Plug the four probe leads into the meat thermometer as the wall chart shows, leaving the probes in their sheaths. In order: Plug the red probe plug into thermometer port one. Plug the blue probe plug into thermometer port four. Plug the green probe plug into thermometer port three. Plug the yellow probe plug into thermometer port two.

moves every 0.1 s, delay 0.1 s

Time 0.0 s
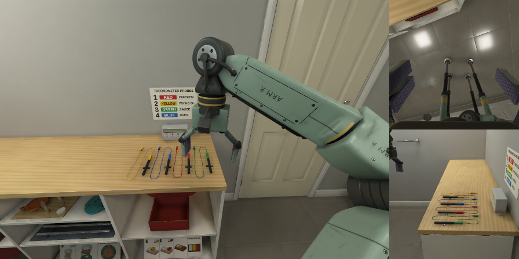C525 R509560329500600500596500471120e572542281

hold
B502502500
B507506500
B515513500
B524520500
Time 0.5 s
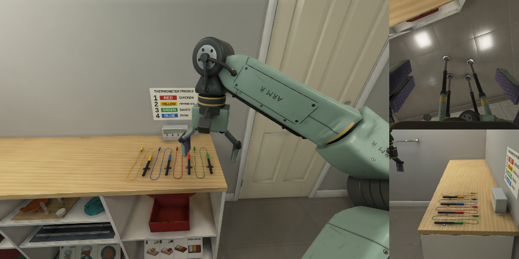C525 R509559329500600500596500471120e572542282

B531527500
B537532500
B542536500
B546540500
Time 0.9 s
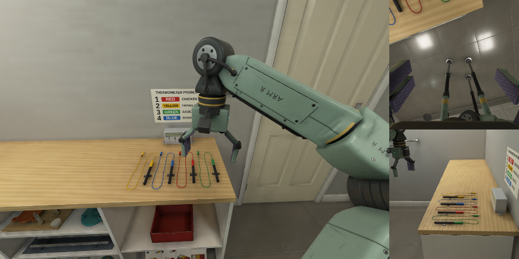C525 R509559329500600500596500471120e572542282

B548542500
B550544500
B550543500
B549542500
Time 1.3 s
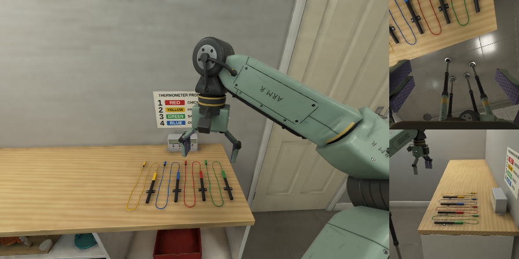C526 R509560329500600500596500471120e572542281

B547541500
B543538500
B537532500
B531527500
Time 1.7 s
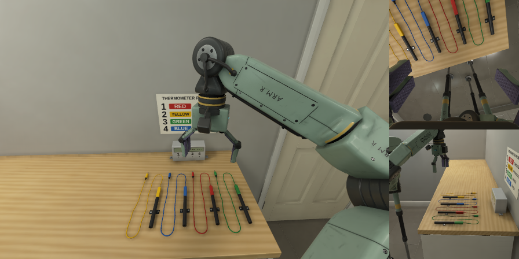C526 R509560329500600500596500471120e572542281

B525521500
B518515500
B510508500
hold
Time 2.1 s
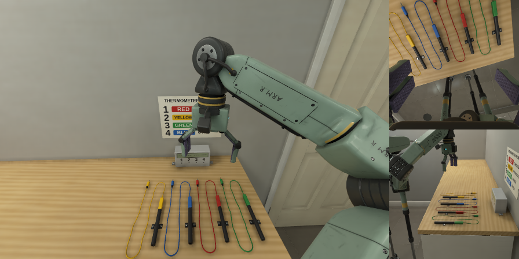C526 R509560329500600500596500471120e572542281

hold
hold
hold
hold
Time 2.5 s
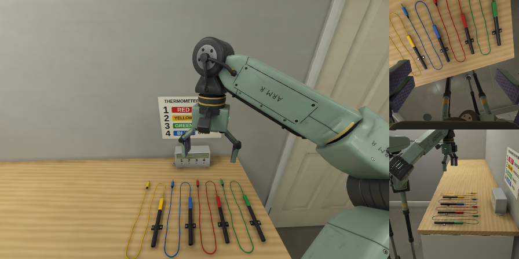C525 R509560329500600500596500471120e572542281

R499506507500498500460
R498513515500496500460
R495523526500494500460
R494530534501493500460
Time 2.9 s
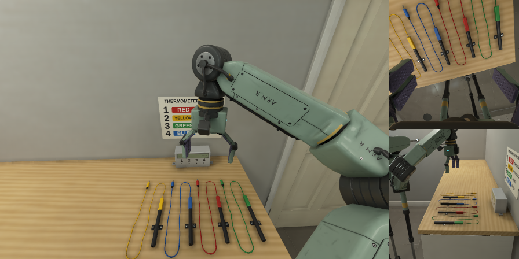C525 R508564334500600500597500475107e572545285

R493536540501492500460
R493537541502492500460
R493538541502492500460
R493540540502491500461
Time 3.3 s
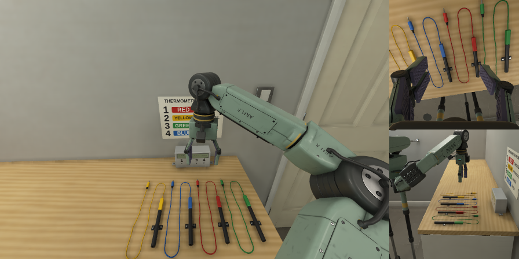C525 R505579351500600501599500486071e569553296

R493543537502491500500e493512516
R494545532502492500500e495506509
R497547523502493500500e500512506
R498547514502493500500e503520506
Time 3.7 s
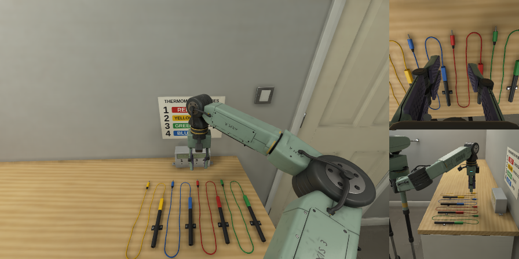C525 R503597364500600502600500497042e567558302

R499543507501494500500
R499534502501495500500
R500523500
R500516500
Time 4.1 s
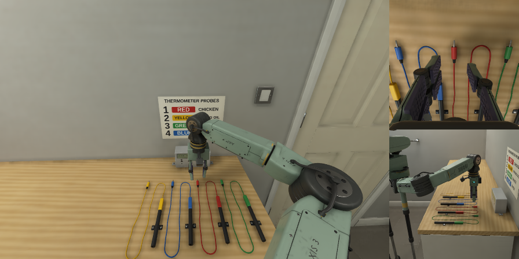C525 R502612365500600503600500504042e568566303

R500508500
hold
hold
hold
R500507500500500500484
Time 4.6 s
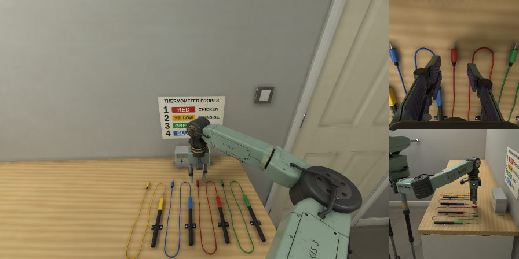C525 R502614365500600503600500504042e569567303

R500515499
R500521499
R500521499
R500516500
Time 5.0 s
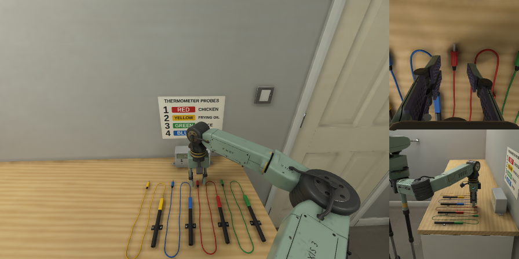C525 R502621365500600503600500504041e570570303

R500510500
R500504500
hold
hold
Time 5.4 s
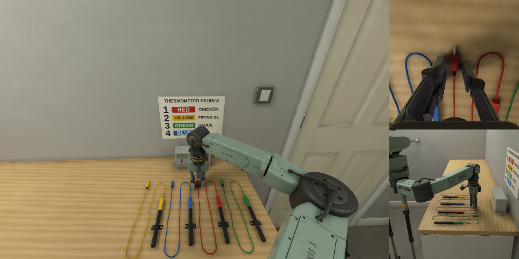C525 R502624365500600503600500504025e570571303

R500500500500500500474
hold
hold
hold
hold
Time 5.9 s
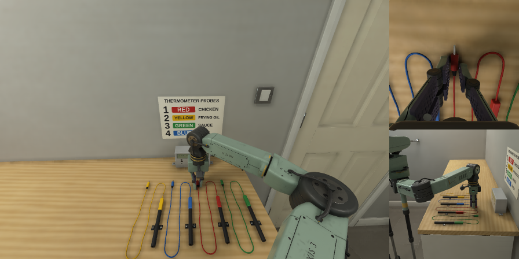C525 R502624365500600503600500504011e570571303

hold
hold
hold
R500498500
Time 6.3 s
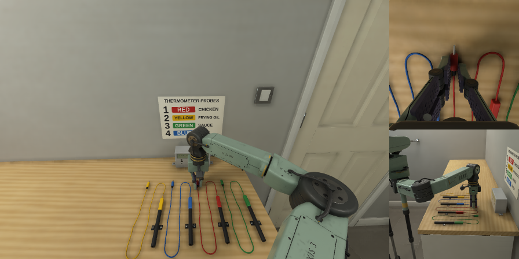C525 R502624365500600503600500504011e570571303

R500490500
R497480502
R484475510
R468476519
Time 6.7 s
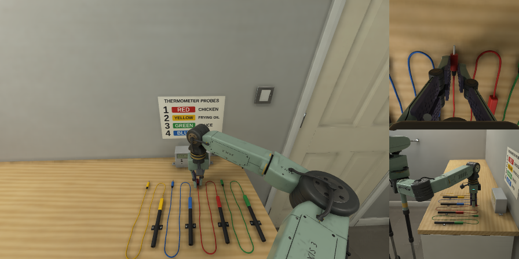C525 R502619366500600503600500504010e567568305

R458486527
R456497531
R467507533
R480511531
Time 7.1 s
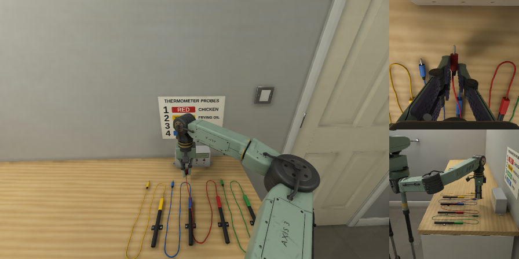C525 R485614377501600502600499504010e551566318

R492511524
R498508516
R500504508
hold
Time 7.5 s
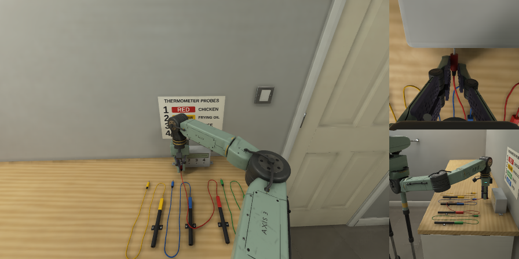C525 R482618386500600503600500504010e546568321

hold
hold
hold
R500501501
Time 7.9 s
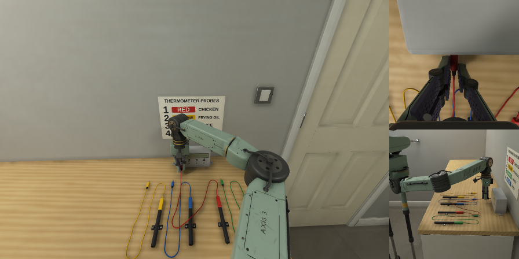C525 R482618386500600503600500504010e546568321

R500501503
R500501504
R500500505
R500500507
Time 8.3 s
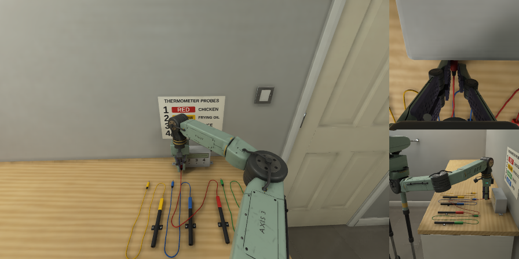C525 R482618387500600503600500504010e545568322

R499500509
R500501511
R500501511
R500501510
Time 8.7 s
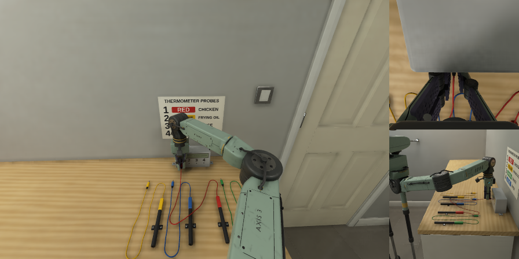C525 R482618390500600502600500505010e543569324

hold
R500501502
R500501499
hold
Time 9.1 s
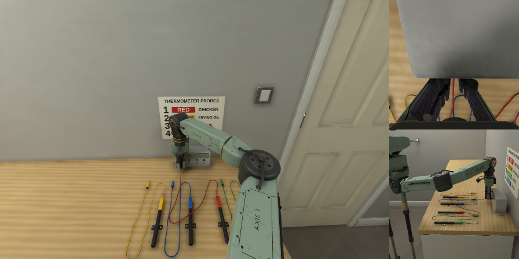C525 R482618391500600503600500504010e543569323

R500500499
hold
hold
R500500499500500500515
hold
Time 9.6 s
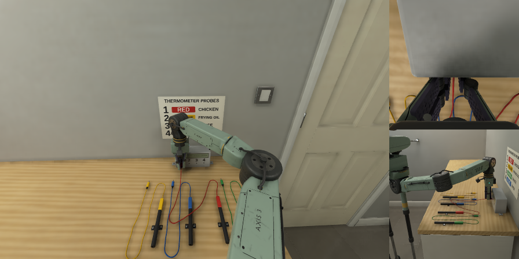C525 R482618390500600503600500504012e543568323

hold
hold
hold
hold
R500495499
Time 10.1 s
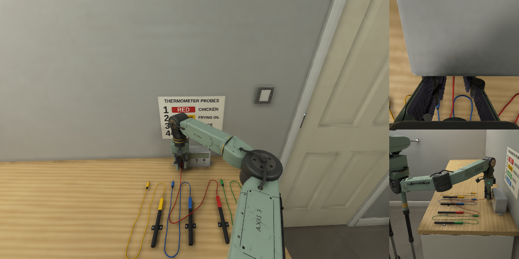C525 R482618390500600503600500504026e543568323

R500487497
R497482486
R490483469
R485489455
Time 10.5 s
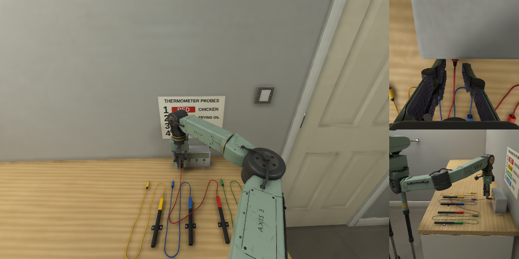C525 R480612384500600504600500504026e545565321

R483497450
R485506456
R488513466
R492516479
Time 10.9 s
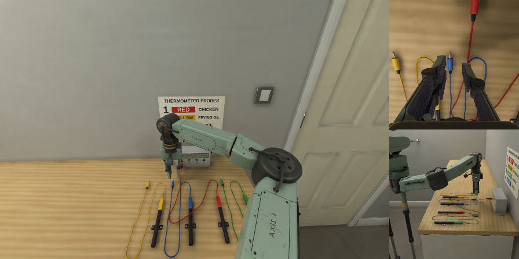C525 R474613367500600504600499504026e551564318

R496515490
R499510498
R500505500
hold
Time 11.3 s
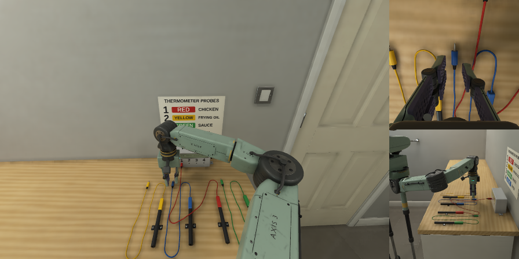C525 R473618364500600504600500504026e551566318

hold
R500505499
R501510499
R501513499
R501513499
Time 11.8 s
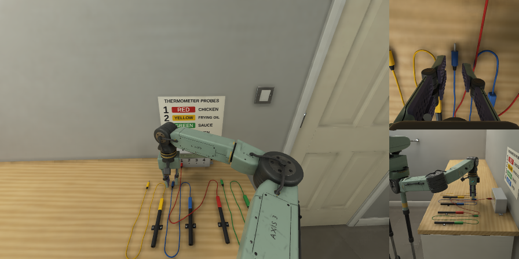C525 R473620364500600503600500504026e552567318

R500510500
R500506500
hold
R500501500
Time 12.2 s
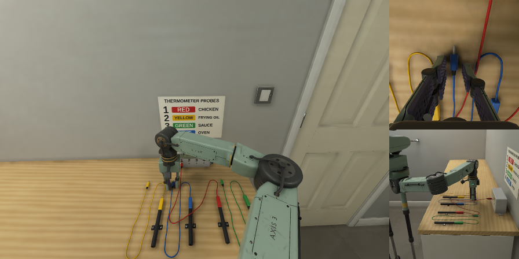C525 R473624364500600503600500504026e552569318

hold
R500500500500500500474
hold
hold
hold
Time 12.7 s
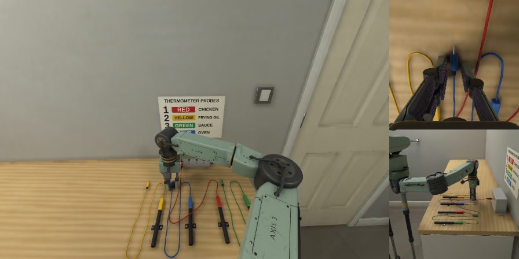C525 R473624364500600503600500504015e552569318

hold
hold
hold
hold
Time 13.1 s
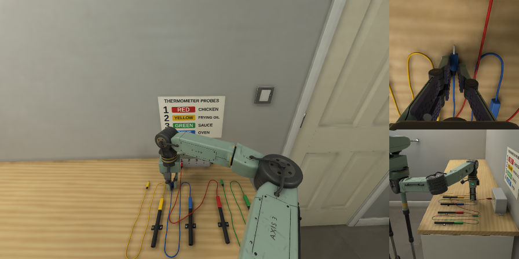C525 R473624364500600503600500504011e552569318

R500496500
R500487500
R508479503
R521474508
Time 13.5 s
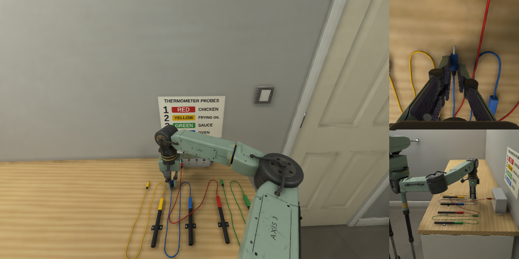C525 R474619364500600504600500504010e553567317

R535477513
R544486517
R551494520
R552500520
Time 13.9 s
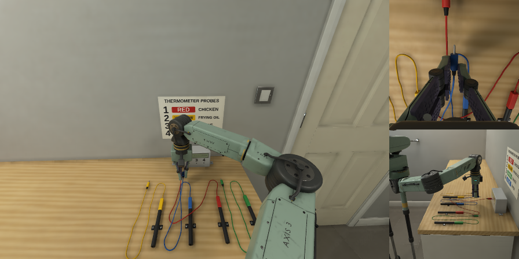C525 R491613370500600503600500504010e560565311

R550502521
R546504523
R536507525
R523511525
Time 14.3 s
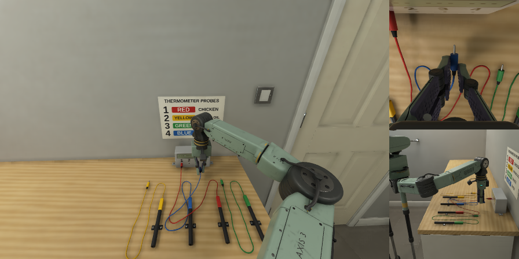C525 R510614380500600503600500504010e565568308

R509511521
R502509516
R500505510
hold
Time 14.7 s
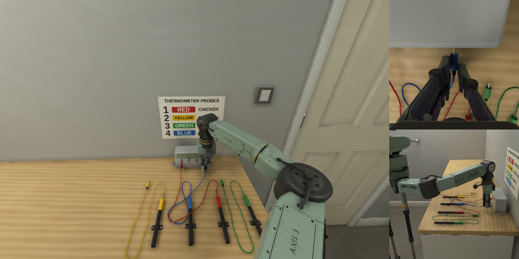C525 R512618387500600503600500504010e562570311

hold
hold
hold
R499500502
R499500503
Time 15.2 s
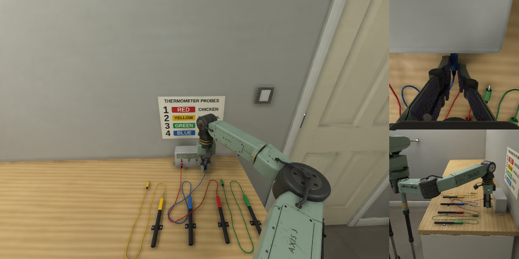C525 R512618387500600503600500504010e562570311

R499501504
R499501505
R499500507
R499499509
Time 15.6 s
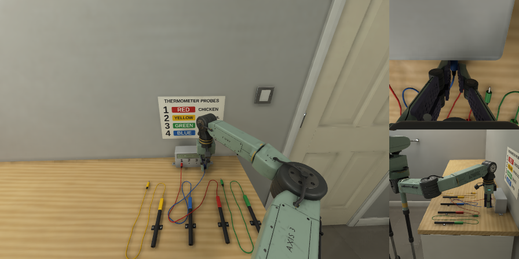C525 R512618388500600503600500504010e561570312

R500500511
R500500511
R500500509
hold
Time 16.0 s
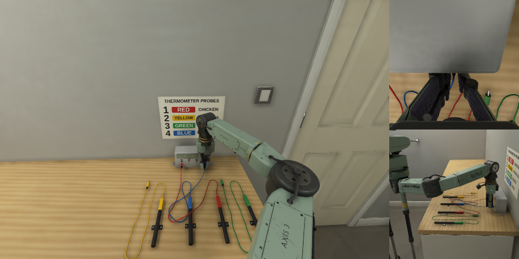C525 R512618392500600502600500504010e558570314

R500500502
R500500499
hold
R500500499
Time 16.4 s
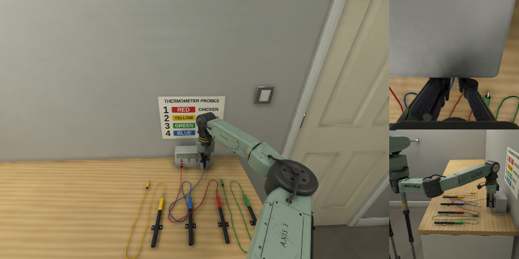C525 R512618391500600503600500504010e559570313

hold
hold
R500500499500500500515
hold
hold
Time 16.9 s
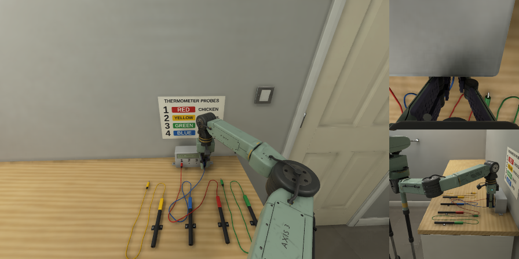C525 R512618391500600503600500504016e559570313

hold
hold
hold
R500496500
R500489498
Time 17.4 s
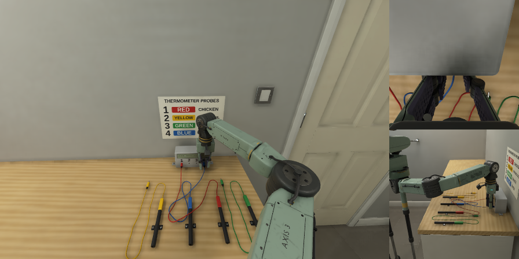C525 R512618391500600503600500504026e559570313

R506484491
R516483479
R526487468
R531493462
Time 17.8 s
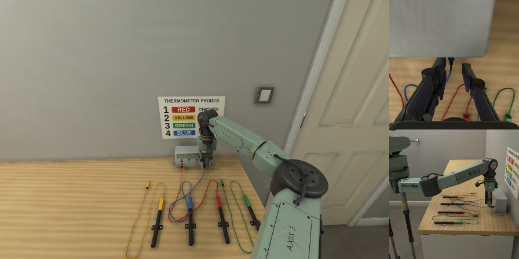C525 R516612386500600504600499504026e565567307

R531500462
R529503465
R525508470
R518513479
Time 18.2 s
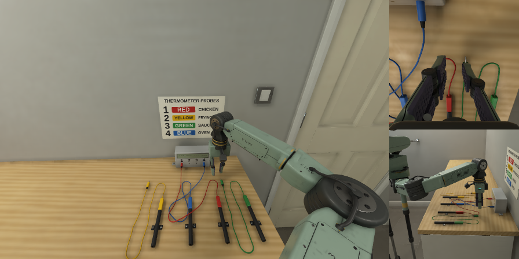C525 R528612371500600504600500504026e577568293

R510515488
R505513495
R501509499
hold
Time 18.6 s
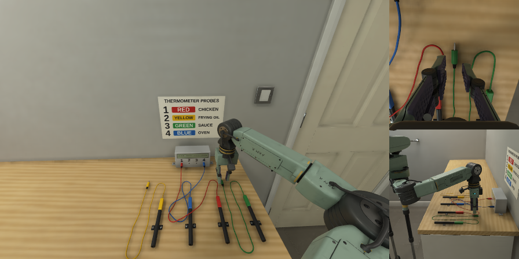C525 R531617366500600504600500504026e580571289

hold
R500500500
hold
R500503499
R500507499
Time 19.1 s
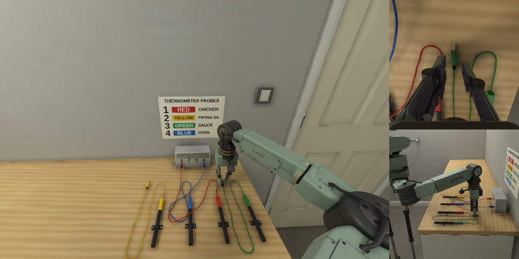C525 R531618366500600503600500504026e580571289

R500511499
R500513500
R500512500
R500508500
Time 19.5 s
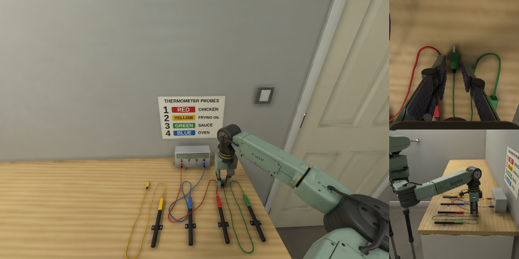C525 R531623366500600503600500504026e581573289

R500504500
hold
R500501500500500500474
hold
hold
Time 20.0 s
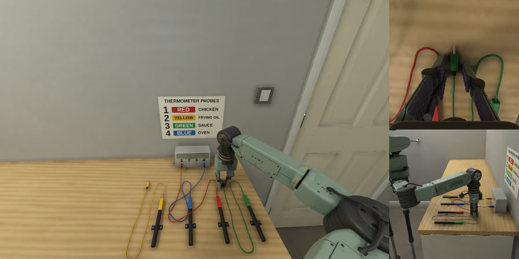C525 R531624366500600503600500504024e581574289

hold
hold
hold
hold
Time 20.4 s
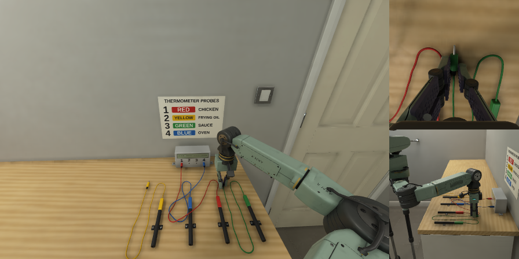C525 R531624366500600503600500504011e581574289

hold
R500498500
R500491500
R497482501
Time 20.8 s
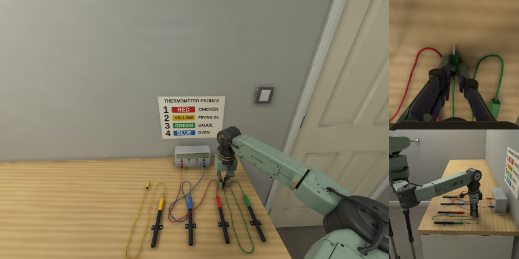C525 R531624366500600503600500504010e581573289

R485474505
R471473511
R458481517
R451493520
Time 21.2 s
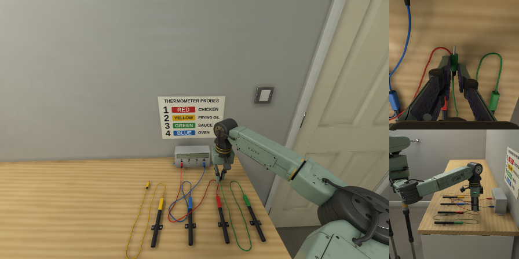C525 R524614369500600503600500504010e574567297

R451502523
R455505525
R468508526
R482511525
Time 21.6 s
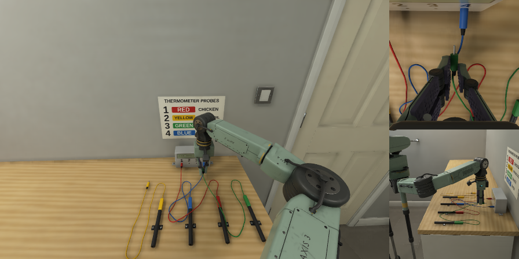C525 R505614379500600503600499504010e562567310

R493511520
R498508514
hold
R501501502
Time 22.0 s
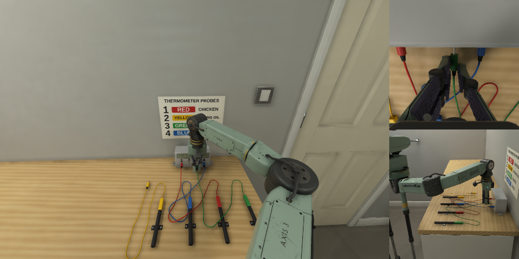C525 R502618386500600503600500504010e558569314

hold
hold
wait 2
R500500502
R499500503
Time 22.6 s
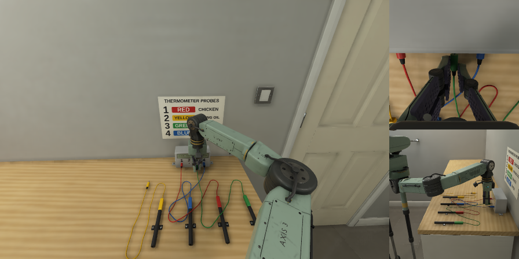C525 R502618386500600503600500504010e558569314

R499501504
R500500505
R500500508
R499500509
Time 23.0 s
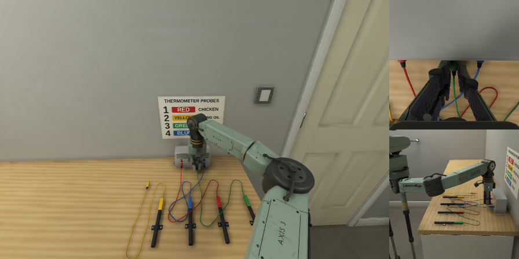C525 R502618388500600503600500504010e556569316

R499500510
R499500510
R500500509
R500501508
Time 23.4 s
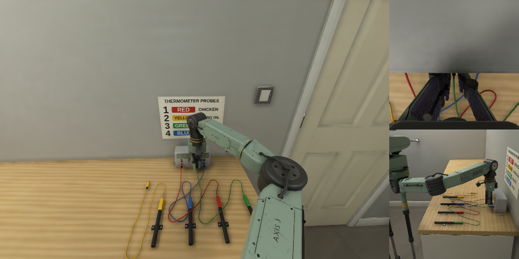C525 R501618391500600502600500504010e554569318

R500501503
R500501499
hold
R500500499
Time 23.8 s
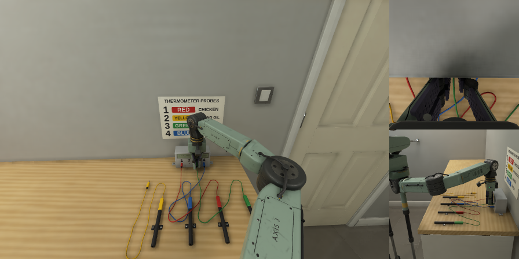C525 R502618391500600504600500504010e555569317

hold
hold
R500500499500501500515
hold
hold
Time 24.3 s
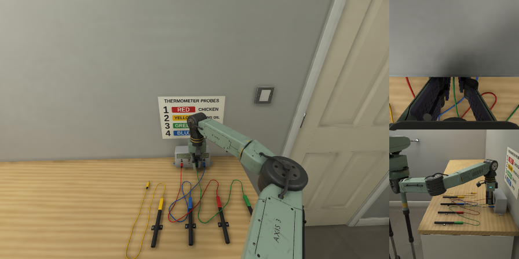C525 R502618391500600504600500504015e555569317

hold
hold
hold
R499495499
R497487497
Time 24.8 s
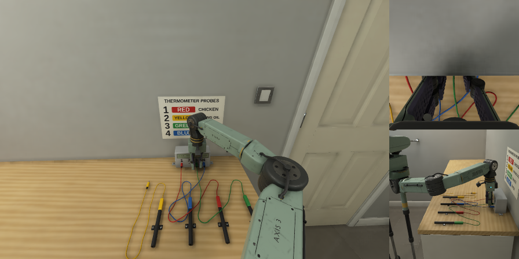C525 R502618391500600504600500503026e555569316

R487483492
R470484484
R456490478
R450494475
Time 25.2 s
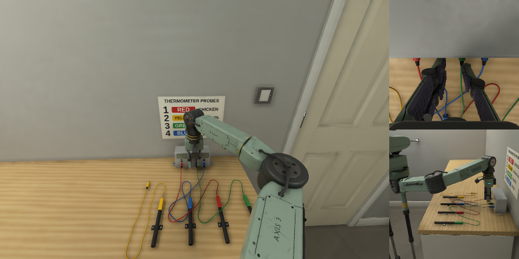C525 R493612386500600504600500504026e552565317

R449497475
R449499475
R449501475
R447502475
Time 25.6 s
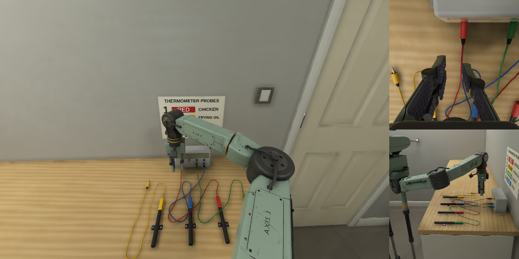C525 R473611376501600504600499503026e543563322

R450502477
R452503477
R457506479
R466511483
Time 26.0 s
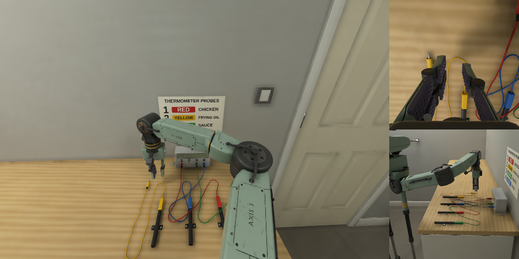C525 R452612367501600504600499503026e532562326

R479513490
R490513495
R497509499
R500505500
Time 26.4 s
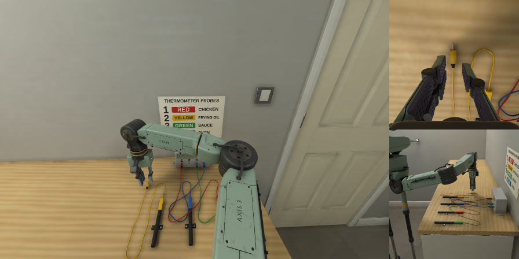C525 R445617363501600504600499503026e528564328

hold
hold
R500505500
R500510499
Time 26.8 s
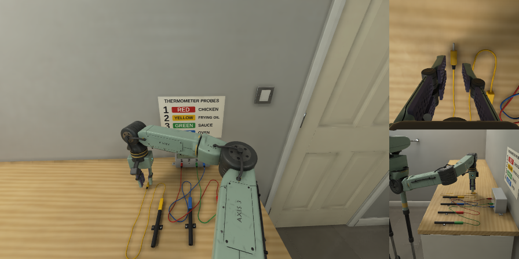C525 R445618363500600504600500503026e529565328

R500514499
R500513499
R500510500
R500506500
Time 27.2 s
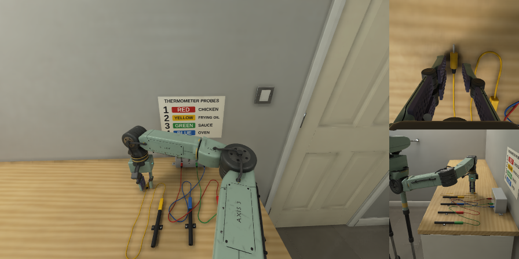C525 R445623363500600504600500504026e529567329

R500503500
hold
hold
R500500500500499500474
hold
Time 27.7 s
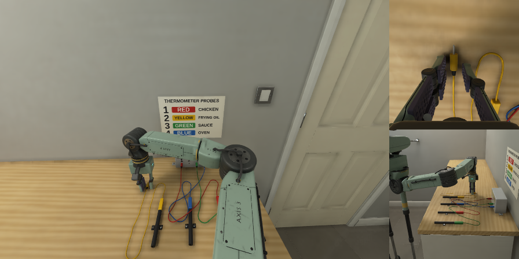C525 R445624363500600504600500504026e529567329

hold
hold
hold
hold
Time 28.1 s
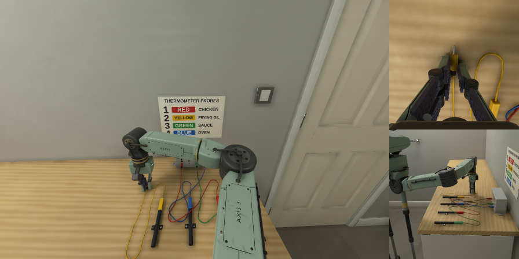C525 R445624363500600504600500504011e529567329

hold
hold
R500496500
R500488500
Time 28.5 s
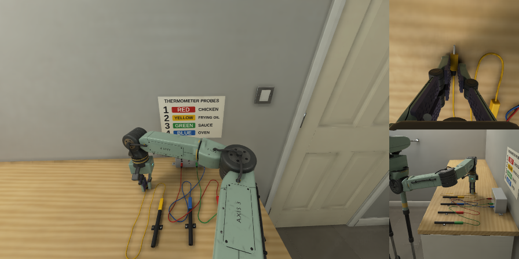C525 R445624363500600504600500504010e529567329

R507479502
R519473506
R533476511
R544485514
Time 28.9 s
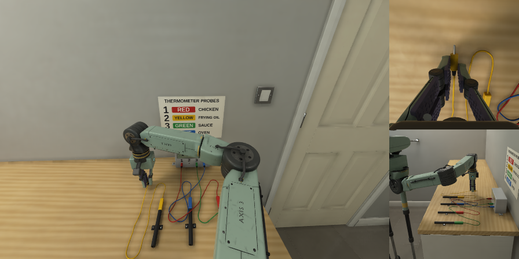C525 R450616364500600504600500504010e534563326

R549494516
R550499516
R551500517
R550501517
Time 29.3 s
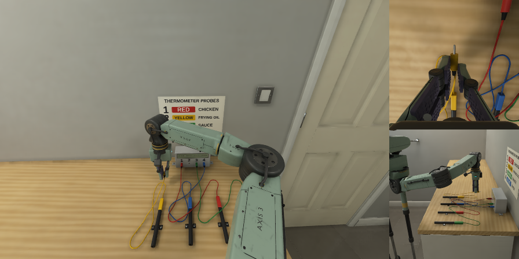C525 R469613370500600504600500504010e547564320

R548503519
R545505521
R534507522
R520509522
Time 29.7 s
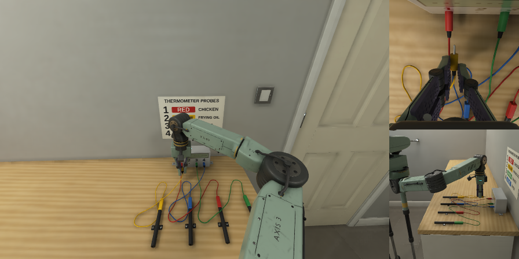C525 R488614378500600503600500504010e555567316

R508510520
R502509515
R500505509
hold
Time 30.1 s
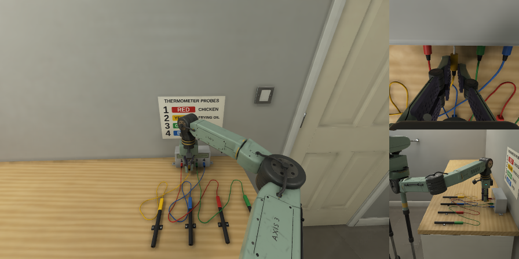C525 R492618385500600503600500504010e553569318

R500500501
hold
hold
R500500501
R499500502
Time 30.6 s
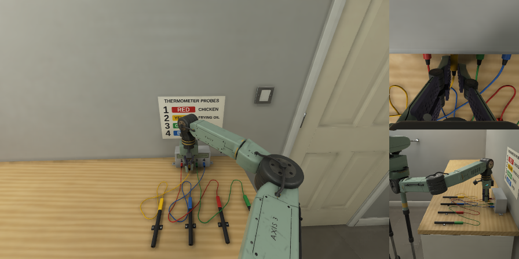C525 R492618386500600504600500504010e553569318

R499500504
R499500505
R500500507
R500500509
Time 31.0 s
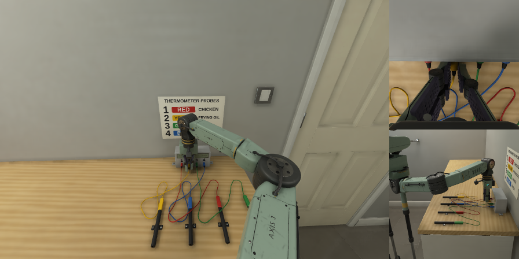C525 R492618388500600503600500504010e551569319

R500500510
R500501511
R500501509
R500501508
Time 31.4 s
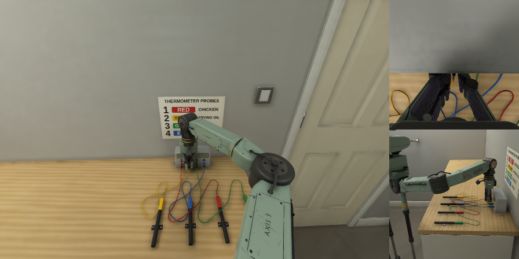C525 R492618391500600502600500505010e549569321

R500501503
R500501499
hold
R500500499
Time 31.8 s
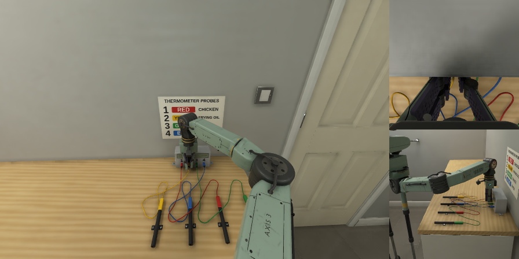C525 R492618391500600504600500504010e549569320

hold
hold
R500500499499501500515
hold
R500500500500500500500
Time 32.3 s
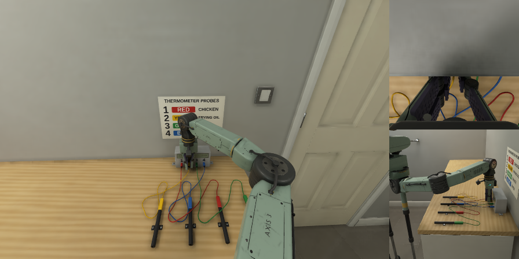C525 R492618390500600503600500504017e549569320

R500500500
hold
hold
R500496500
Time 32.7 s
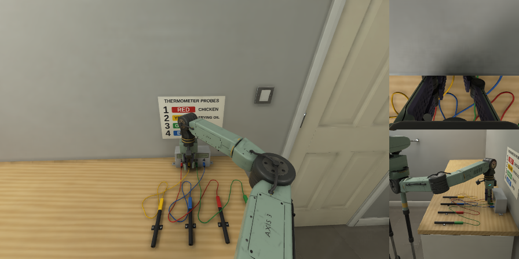C525 R492618390500600503600500504026e549569320

R500488499
R501478493500500500540
R503468483500500500540
R506467472500500500540
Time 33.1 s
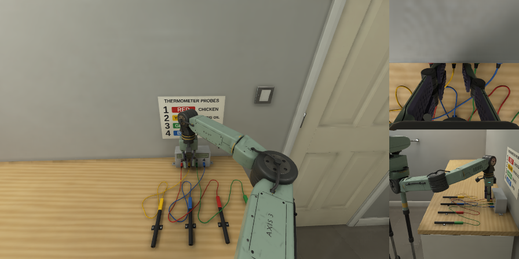C525 R492610387500600504600500504032e551565318

R509473463500500500538
R510481459
R510485461
R508489467
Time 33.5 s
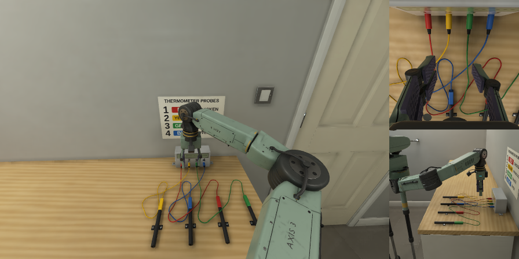C525 R496601372500600504600500504066e560560309

R506491474
R504494481
R503496487
R502498492
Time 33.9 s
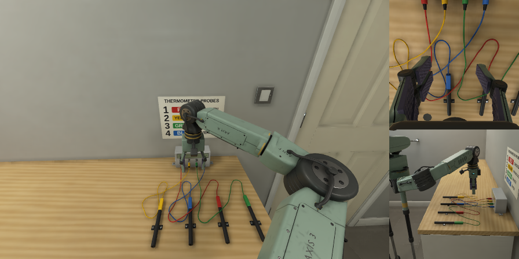C525 R498598363500600504600500504070e565558304

hold
hold
hold
hold
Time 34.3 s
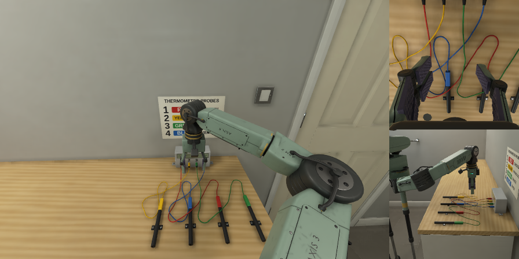C525 R498598363500600504600500504070e565558304

hold
hold
hold
hold
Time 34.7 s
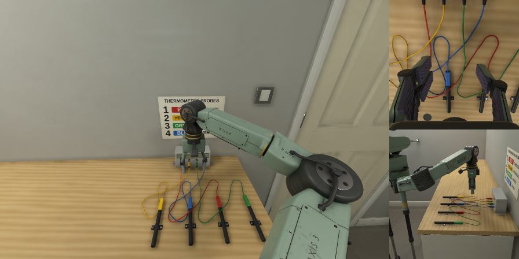C525 R498598363500600504600500504070e565558304

hold
hold
hold
hold
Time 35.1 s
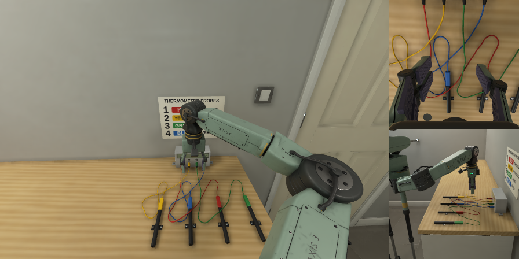C525 R498598363500600504600500504070e565558304

done
